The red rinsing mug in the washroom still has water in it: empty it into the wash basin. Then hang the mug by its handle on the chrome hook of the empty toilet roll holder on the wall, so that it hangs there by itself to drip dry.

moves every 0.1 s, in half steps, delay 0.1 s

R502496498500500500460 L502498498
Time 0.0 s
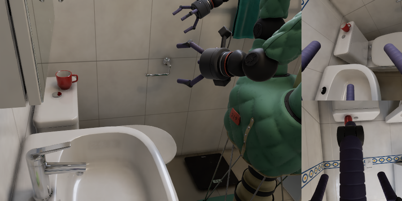C532 R539599581419552472552540424102e609497550 L531588443441535573580515558102e625502392

R496498496502498500460 L504498494
R486500492504496500460 L504496488500498500500
R464508484510490500500 L504496474500494500500
R440514474516484500460 L504496458500488500500
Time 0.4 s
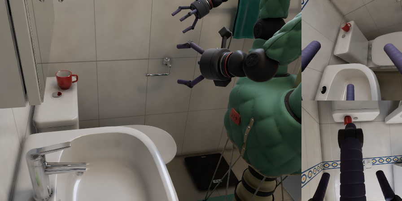C532 R537599580420553471554541426082e609497550 L531588442440535572580515558102e626502392

R414522464524478502464 L506498442500484500500
R394526456528474502500 L508498428500480500500
R380530452532470502500 L508498420500480500500
R374532448534470500500 L508496416500478500500
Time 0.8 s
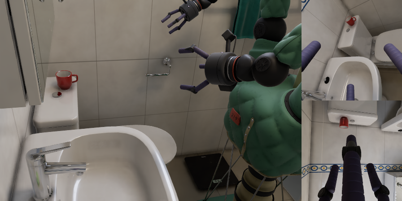C532 R521604574424556468563551441046e604500554 L531588431433535566574515566102e630502391

R372532448534468500500 L508496416500478500500
R370532446536468502500 L510498416500478500500
R370532448534468502500 L510498416500478500500
R370532446534468502500 L508498414500478500500
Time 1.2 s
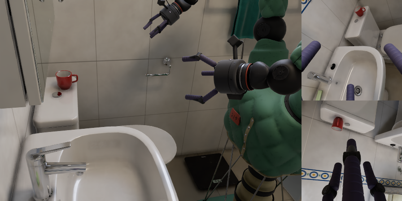C532 R500609566430563466571560463046e593505559 L533588418426535558565515574102e635501391

R370532448534468502500 L508498414500478500500
R370532448536468502500 L508496414500476500500
R370532448536468502500 L508496418500478500500
R370532448536468502500 L508496426500480500500
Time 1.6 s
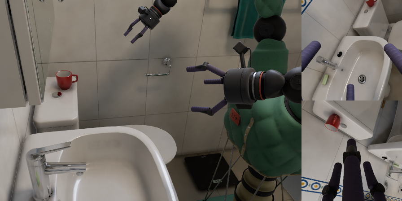C532 R479615558436569466576564489046e578512560 L533588404419535548555515582102e638501391

R370532448534468502500 L508498440500484500500
R368530450534468502500 L506498454500488500500
R370532450534468502500 L504498472
R370532450534468502500
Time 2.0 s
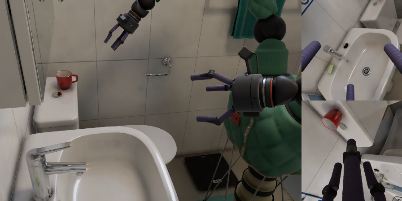C532 R458621550442575469575564515046e562521557 L534588396416535542549515586102e639501391

R370532450536468504500 L504498494
R368532450536468504500
R372534452536468502500
R378538456536470502500
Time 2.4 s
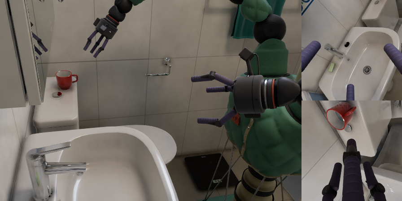C532 R437626542446580473569560540046e545534551 L534588395416535541549515586102e639501391

R394548462536468502500
R410558468536468502500
R432566476534470502500
R450568486532472502500
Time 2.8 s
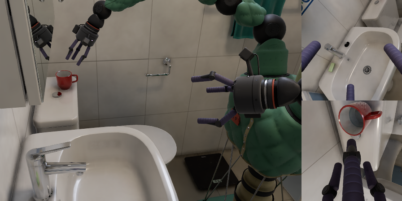C532 R421635536451584480560550562046e533552542 L534588395416535541549515586102e639501391

R468560492526476502500
R482544496520482502500
R492528498
R498512500508494502500
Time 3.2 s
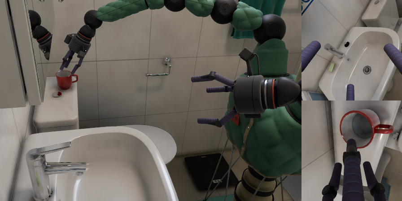C532 R416644535452586485552542574046e529563538 L534588395416535541549515586102e639501391

R500502500
hold
R502496500500500500500
hold
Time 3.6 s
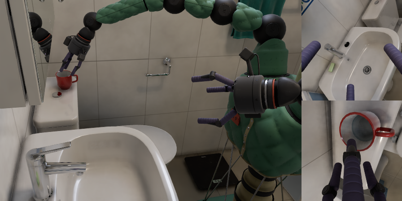C532 R416645535452586485551541576046e528564537 L534588395416535541549515586102e639501391

hold
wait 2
R504494500 L504496500
R506492500 L504494500
hold
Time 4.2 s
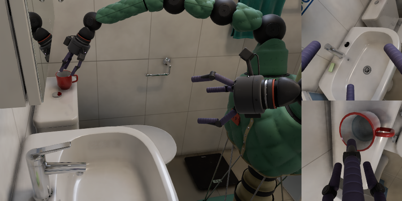C532 R416645535452586485551541576046e528564537 L534588395416535542549515586102e639500391

hold
hold
hold
R500502498
R498510498
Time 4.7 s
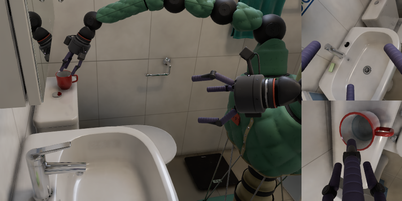C532 R416644535452586485551541576046e528564537 L534588395416535542549515586102e639500391

R496526496
R492538496
R490548496
R488552496
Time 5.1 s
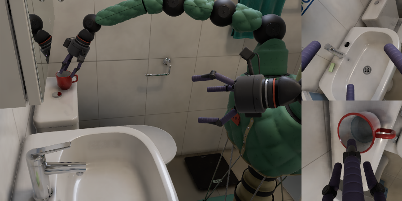C532 R415649534452587485551541576046e527570536 L534588395416535541549515586102e639500391

R490546496
R492538496
R496522496
R500514496
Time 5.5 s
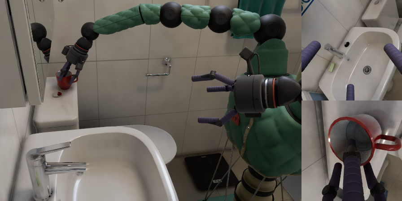C532 R413657534452587485551541576046e526581534 L534588395416535541549515586102e639500391

hold
hold
hold
hold
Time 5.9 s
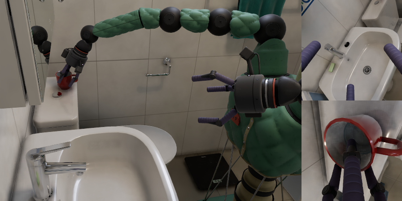C532 R412658533452587485551541576046e526582533 L534588395416535542549515586102e639500391

R504496500500500500460
R504496500500500500460
R504496500500500500460
hold
R504496498500500500462
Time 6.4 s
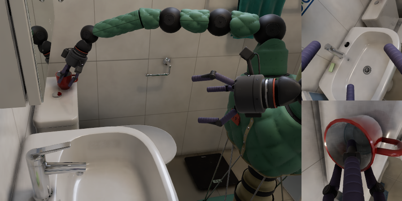C532 R412658534452587485551541576031e526583533 L534588395416535542549515586102e639500391

hold
hold
R504498498
hold
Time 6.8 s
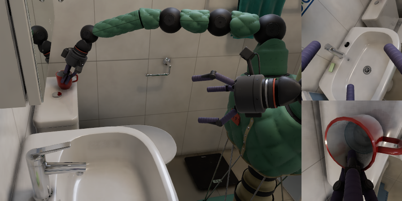C532 R412658534452587486551541576009e526583533 L534588395416535542549515586102e639500391

hold
hold
hold
hold
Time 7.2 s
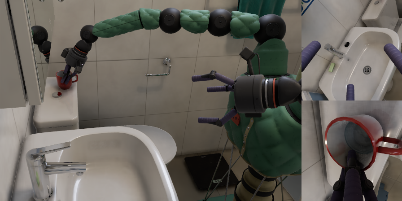C532 R412658534452587486551541576008e526583533 L534588395416535542549515586102e639500391

R504490498
R506480498
R506462498
R508442496
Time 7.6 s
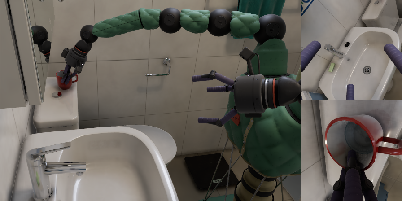C532 R412658533453587485551541576008e526581533 L534588395416535542549515586102e639500391

R516428484500496502500
R532428466502490500500
R550438442502484500500
R566448422502478500500
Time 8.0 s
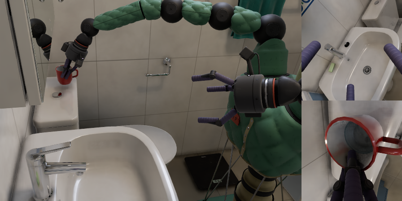C532 R415648530452587484549541577008e528565535 L534588395416535542549515586102e639500391

R578460404500472500500
R586466394500470498500
R590468390500468498500
R592470388500468498500
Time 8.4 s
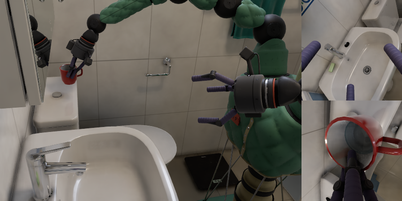C532 R426642515455587478537541583008e533548534 L534588395416535542549515586102e639500391

R592470388500468500500
R592472388500468500500
R590474388498468500500
R590476386498468500500
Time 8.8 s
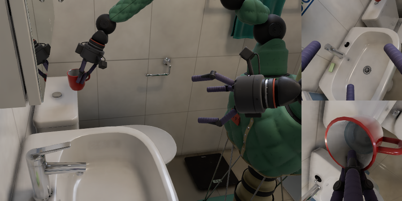C532 R441638497460587470522540589008e538537530 L534588395416535542549515586102e639500391

R588480386500468500500
R588486386500468500500
R588492384500466500500
R588500384500466498500
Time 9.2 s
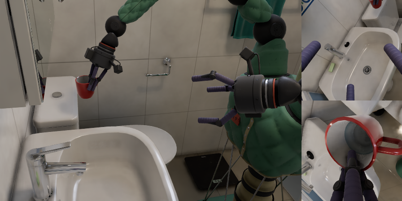C532 R454636479466587464506541591008e542530525 L534588395416535542549515586102e639500391

R586502384500466500500
R586504384500466500500e504486452
R586502384498466500500e500488450
R588504384498466500500
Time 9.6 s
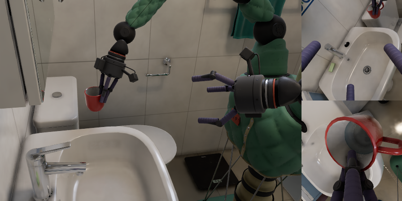C532 R468637460473587458489540591008e543528518 L534588395416535542549515586102e639500391

R586504384500466500500
R586504384500468500500
R588504386500468500500
R588504386500466500500
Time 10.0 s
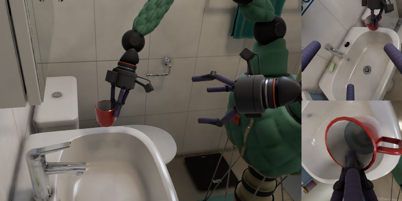C532 R481638441482587454473540587008e544527508 L534588395416535542549515586102e639500391

R588504386498466500500
R586504388498466500500
R578502396498470500500
R570502408500472500500
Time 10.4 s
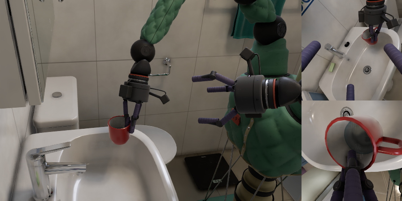C532 R495639422491587451457541581008e546527497 L534588395416535542549515586102e639500391

R554500430500478500500
R540498452500484500500 L502496502
R524498474
hold
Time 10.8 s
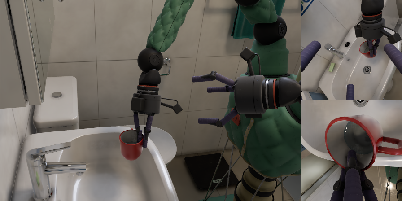C532 R504640411497587451448540575008e547528491 L534588395416535542549515586102e639500391

hold
hold
hold
hold
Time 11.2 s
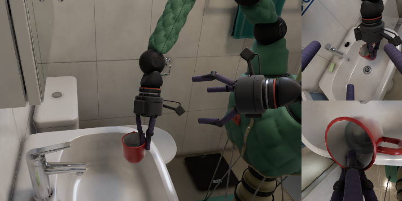C532 R504640410498587451447541574008e547529490 L534588395416535542549515586102e639500391

hold
R500496504
R498496504
hold
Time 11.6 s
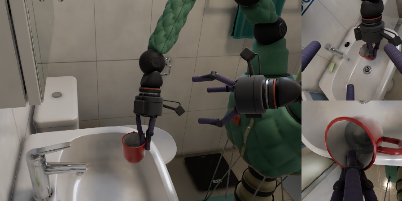C532 R504640410498587451447541575008e547529490 L534588395416535542549515586102e639500391

hold
hold
hold
R502494502498502498500
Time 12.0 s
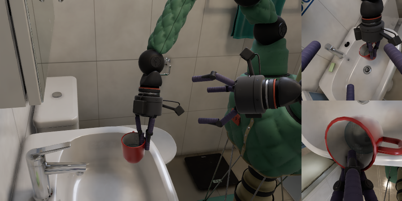C532 R504640410498587451447541575008e547529490 L534588395416535542549515586102e639500391

R502492500498504492500
R502488498498506484500
R502486496498510474500
R502482492498512466500
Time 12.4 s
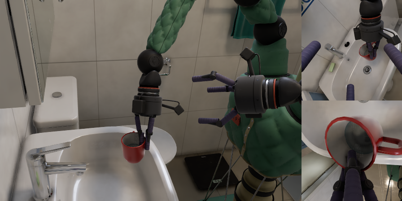C532 R504640409501587450451544575008e546530490 L534588395416535542549515586102e639500391

R502480490498514458500
R500478490498516456500
R500482492498516454500
R496484492496518454500
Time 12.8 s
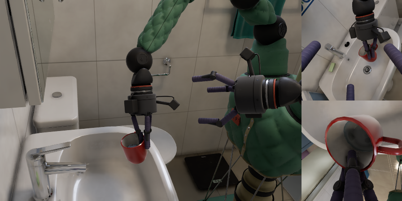C532 R504637407517584449469554578008e543534489 L534588395416535542549515586102e639500391

R496486492494518452500
R492488492492518454500
R490492494492518454500
R488492496490516454500
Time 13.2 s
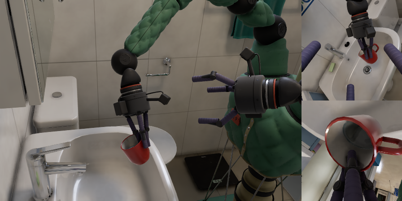C532 R503636406533576444492561579008e538542488 L534588395416535542549515586102e639500391

R486494496488516454500
R484494498488518454500
R482496498486518454500
R482496500484518456500
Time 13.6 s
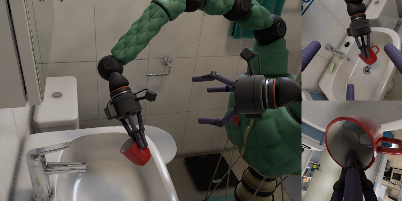C532 R501636405545563437515565575008e533553488 L534588395416535542549515586102e639500391

R480496502484518456500
R480498504482518456500
R478498506482518456500
R478498506480518456500
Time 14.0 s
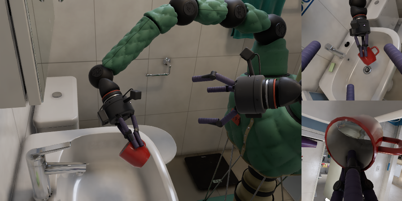C532 R497636405552545427538564566008e529565490 L534588395416535542549515586102e639500391

R476496506480518458500
R476494508480518458500
R476492510480518458500
R478490512478518458500
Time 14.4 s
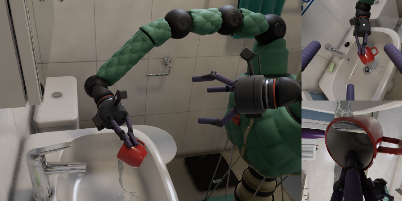C532 R493636405552524418559559555008e527577491 L534588395416535542549515586102e639500391

R478488514476518458500
R476486516474518460500
R476484516474518460500
R478484516476516464500
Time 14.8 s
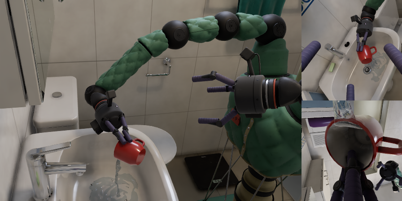C532 R489634407547501412576549541008e527587493 L534588395416535542549515586102e639500391

R480486514478514468500
R486490512484510476500
R490492508488508484500
R496494506
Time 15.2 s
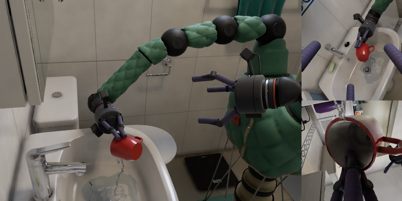C532 R486633409539484409587539530008e527592495 L534588395416535542549515586102e639500391

R500494504496502496500
hold
hold
hold
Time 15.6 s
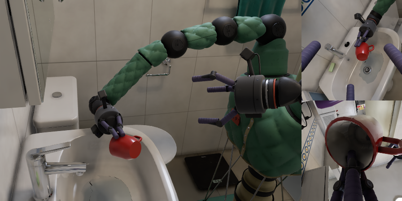C532 R485633409537481409588538528008e527593495 L534588395416535542549515586102e639500391

hold
R504496502
hold
R506496502
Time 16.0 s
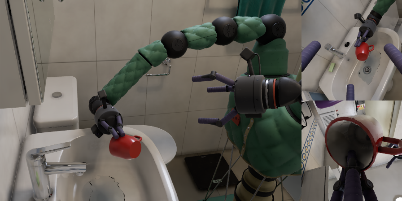C532 R485633409537481409588538528008e527593495 L534588395416535542549515586102e639500391

hold
hold
hold
R504492510502500502500
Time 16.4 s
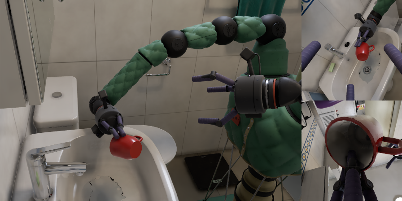C532 R485633409537481409588538528008e527593495 L534588395416535542549515586102e639500391

R504490522504498506500
R506482542510496514500
R510478562514492522500
R512472584520490532500
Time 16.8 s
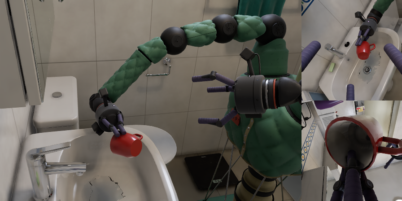C532 R486632413539486409586541531008e526586499 L534588395416535542549515586102e639500391

R516468600524488536500
R516466608526488540500
R516468612526486540500
R516472614526486542500
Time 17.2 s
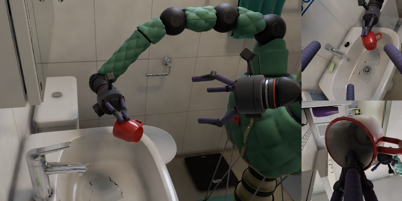C532 R488627428545505411575552541008e526568510 L534588395416535542549515586102e639500391

R516480616526486542500
R514486616526486542500
R514492618528486542500
R514498618528486540500
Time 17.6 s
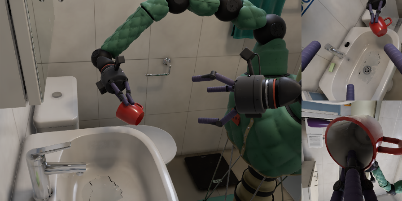C532 R490625446547529416559561553008e529553520 L534588395416535542549515586102e639500391

R514500620528486540500
R514502620528486540500
R512500620528488542500
R512500620528488542500
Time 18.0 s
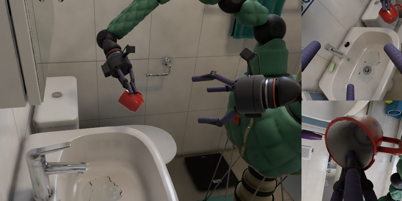C532 R492625465543551425541563566008e535541529 L534588395416535542549515586102e639500391

R512500620526486542500
R512502620528486542500
R512502620528486540500
R512504618528488540500
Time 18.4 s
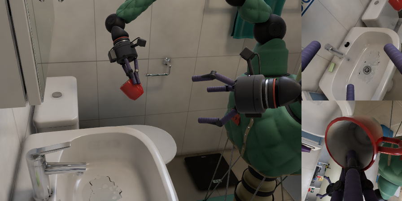C532 R493626484534570437521559577008e544530537 L534588395416535542549515586102e639500391

R510512616528488540500
R510522612528488542500
R510534608528486542500
R510544606528486542500
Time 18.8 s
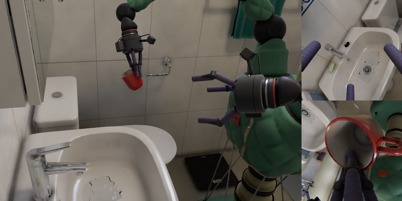C532 R495629502520585450504550587008e552523543 L534588395416535542549515586102e639500391

R510550602526488540500
R508554602526488540500e530482534
R508554602528488540500
R508554602528488542500
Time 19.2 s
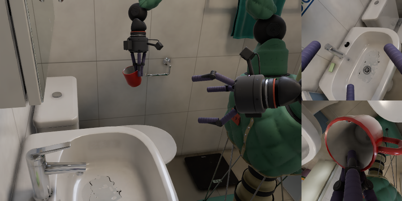C532 R496637519502593464487536592008e558520549 L534588395416535542549515586102e639500391

R508554602528488542500
R508554602528488542500
R508554600528488542500
R508554600528488542500
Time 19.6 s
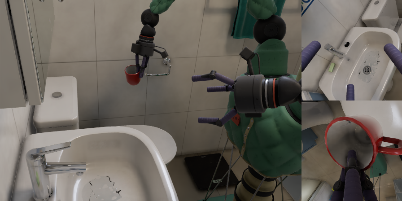C532 R497647535482596478475517595008e562520554 L534588395416535542549515586102e639500391

R510552600528488540500
R508552600528488540500e498528550 Le500502498
R508552600526488540500e494536556
R508552600526488540500 Le498498498
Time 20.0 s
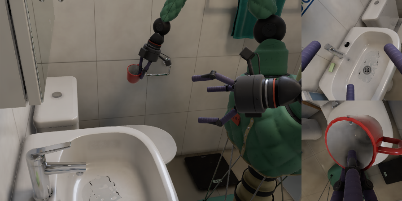C532 R498656551462592490467496594008e563524561 L534588395416535542549515586102e639501392

R508552604526490542500
R510550602526490542500
R510550602526490542500
R510552600526488542500
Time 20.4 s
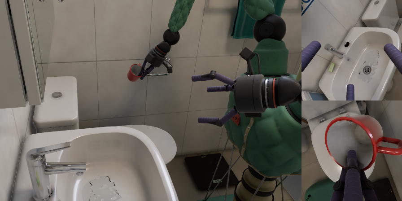C532 R499665567443582499464476590008e563534572 L534588395416535542549515586102e639500391

R510552600528488542500
R512552596526490540500
R512552594524492536500
R512552586518494528500
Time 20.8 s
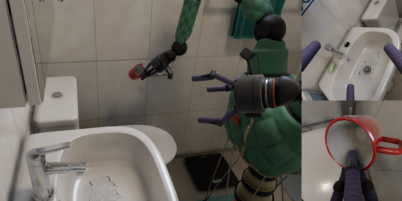C532 R500674583426567506466455583008e565550582 L534588395416535542549515586102e639500391

R512554578514494520500
R512554568508496512500
R514554562
R514550554502500504500
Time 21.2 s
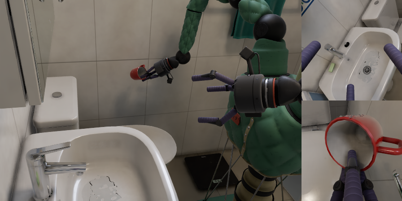C532 R501683596419558507468446578008e568563589 L534588396416535542549515586102e639500391

R512546548
R510534536
R508522526
R506510514
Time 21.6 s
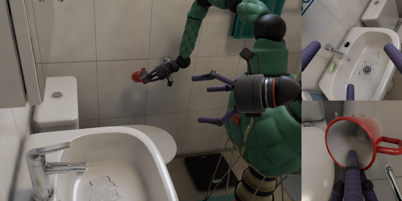C532 R503691603418557508469445578008e570571592 L534588396416535542549515586102e639500391

hold
hold
hold
hold
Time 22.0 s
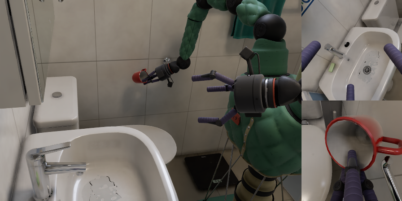C532 R503692605418557508469445578008e570572592 L534588395416535541549515586102e639500391

hold
R500496498
R500496496
hold
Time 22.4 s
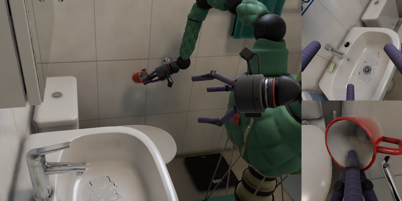C532 R503692605418557508469445578008e570572592 L534588395416535541549515586102e639500391

hold
hold
hold
R502496500
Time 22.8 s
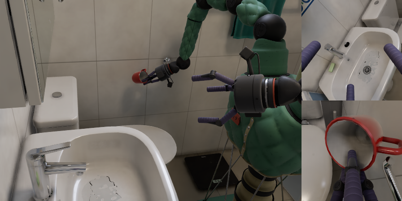C532 R503692604418557508469445578008e570572592 L534588395416535541549515586102e639500391

R504498500
R508504502502500502500
R512508504
R514512504
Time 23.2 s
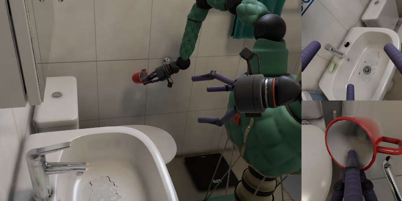C532 R503693605418557508469445578008e570573593 L534588395416535541549515586102e639500391

R516512506
R518514504502500500500
R520514504502500494500
R522512504504500486500
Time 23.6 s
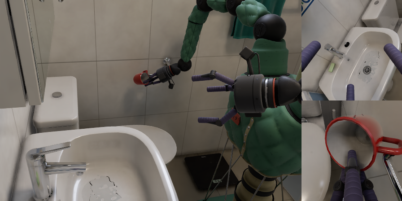C532 R506696606418557508469444577008e571576594 L534588395416535541549515586102e639500391

R524508504506500478500
R524504504508500470500
R524500504510500464500
R522498504510500460500
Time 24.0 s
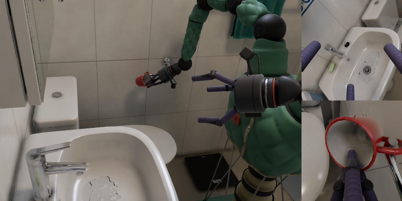C532 R509698607426566511463446575008e571571593 L534588395416535541549515586102e639500391

R522496502510500458500
R522492504510500456500
R522490504510500456500
R522488502510500458500
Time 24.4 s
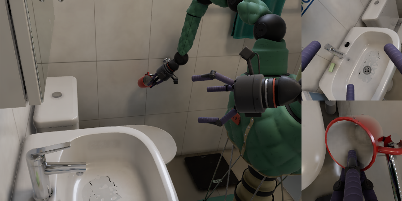C532 R512698608443581515451452572008e567563589 L534588395416535541549515586102e639500391

R518488502510500462500
R516488502508500466500
R514488500506500472500
R510488500504500476500
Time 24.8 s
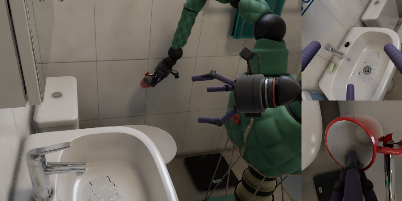C532 R515697608462590520441460570008e565559585 L534588395416535541549515586102e639500391

R510490500506500480500
R510490500506500480500
R514492500506500478500
R518490502506500476500
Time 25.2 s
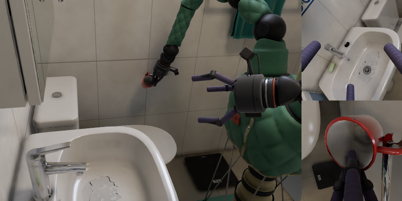C532 R516696609473594522437465569008e562557584 L534588395416535541549515586102e639500391

R522492502508500478500
R526496504512500482500
R528500508520500490500
R528504514530502498500
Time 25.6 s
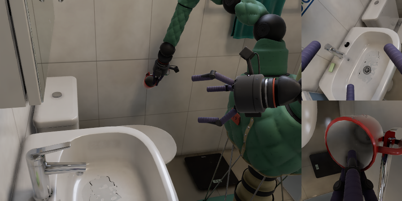C532 R520696609484595527433469568008e559556583 L534588395416535541549515586102e639500391

R526508516538500504500
R520510518544500510500
R518510518544500512500
R516510518544500514500
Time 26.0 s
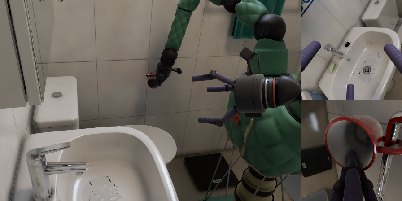C532 R524698612483587546434456560008e558561583 L534588395416535541549515586102e639500391

R514508516538500512500
R510506514530500508500
R508504510520500506500
R504502508
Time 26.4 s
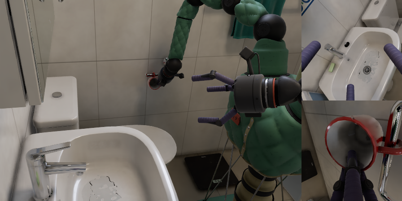C532 R526700615478576562437441550008e556569582 L534588395416535541549515586102e639500391

hold
hold
hold
hold
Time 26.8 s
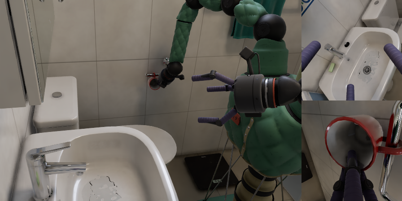C532 R526700616477573564437439548008e556570582 L534588395416535541549515586102e639500391

R502496498500500500530
hold
hold
hold
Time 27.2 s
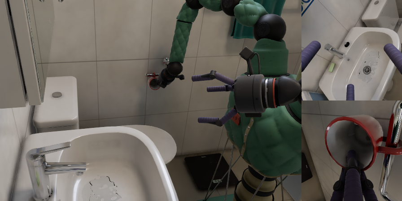C532 R526700616477573564437439548008e556570582 L534588395416535541549515586102e639500391

hold
hold
hold
hold
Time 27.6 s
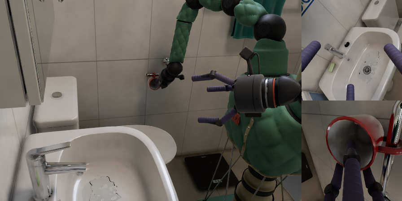C532 R526700616477573564437439548038e556570582 L534588395416535541549515586102e639500391

hold
hold
R504494494
R506488486
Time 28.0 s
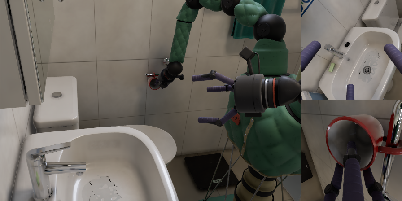C532 R526700616477573564437439548038e556570582 L534588395416535541549515586102e639500391

R510480474
R512470462
R516460448
R520450436
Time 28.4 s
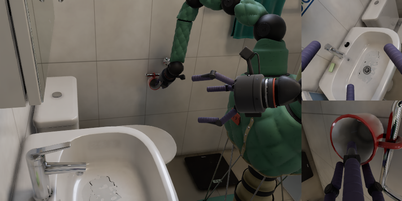C532 R527698612477573564437439548038e556566581 L534588395416535541549515586102e639500391

R526440422
R526432414
R528428414
R526430418
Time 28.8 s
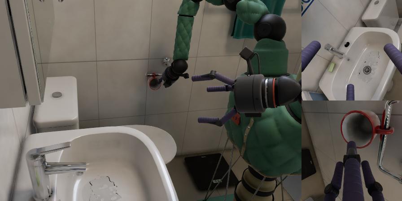C532 R531688599477573564437439548038e554557575 L534588395416535541549515586102e639500391

R520444434
R516460452
R510476474
hold
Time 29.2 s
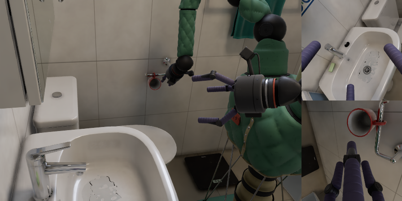C532 R534680589477573564437439548038e553551571 L534588395416535541549515586102e639500391

hold
hold
hold
hold
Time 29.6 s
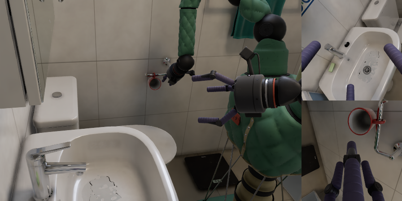C532 R534679588477573564437439548038e553550570 L534588395416535541549515586102e639500391

hold
hold
hold
hold
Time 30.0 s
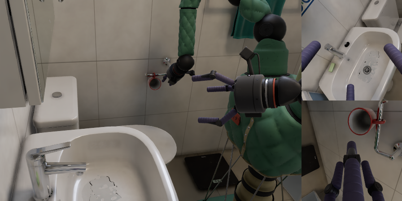C532 R534679588477573564437439548038e553550570 L534588395416535541549515586102e639500391

hold
hold
hold
hold
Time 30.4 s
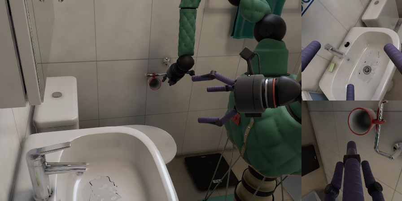C532 R534679588477573564437439548038e553550570 L534588395416535541549515586102e639500391

hold
hold
hold
hold
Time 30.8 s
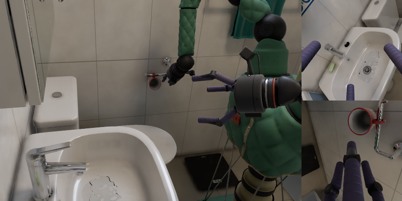C532 R534679588477573564437439548038e553550570 L534588395416535541549515586102e639500391

done
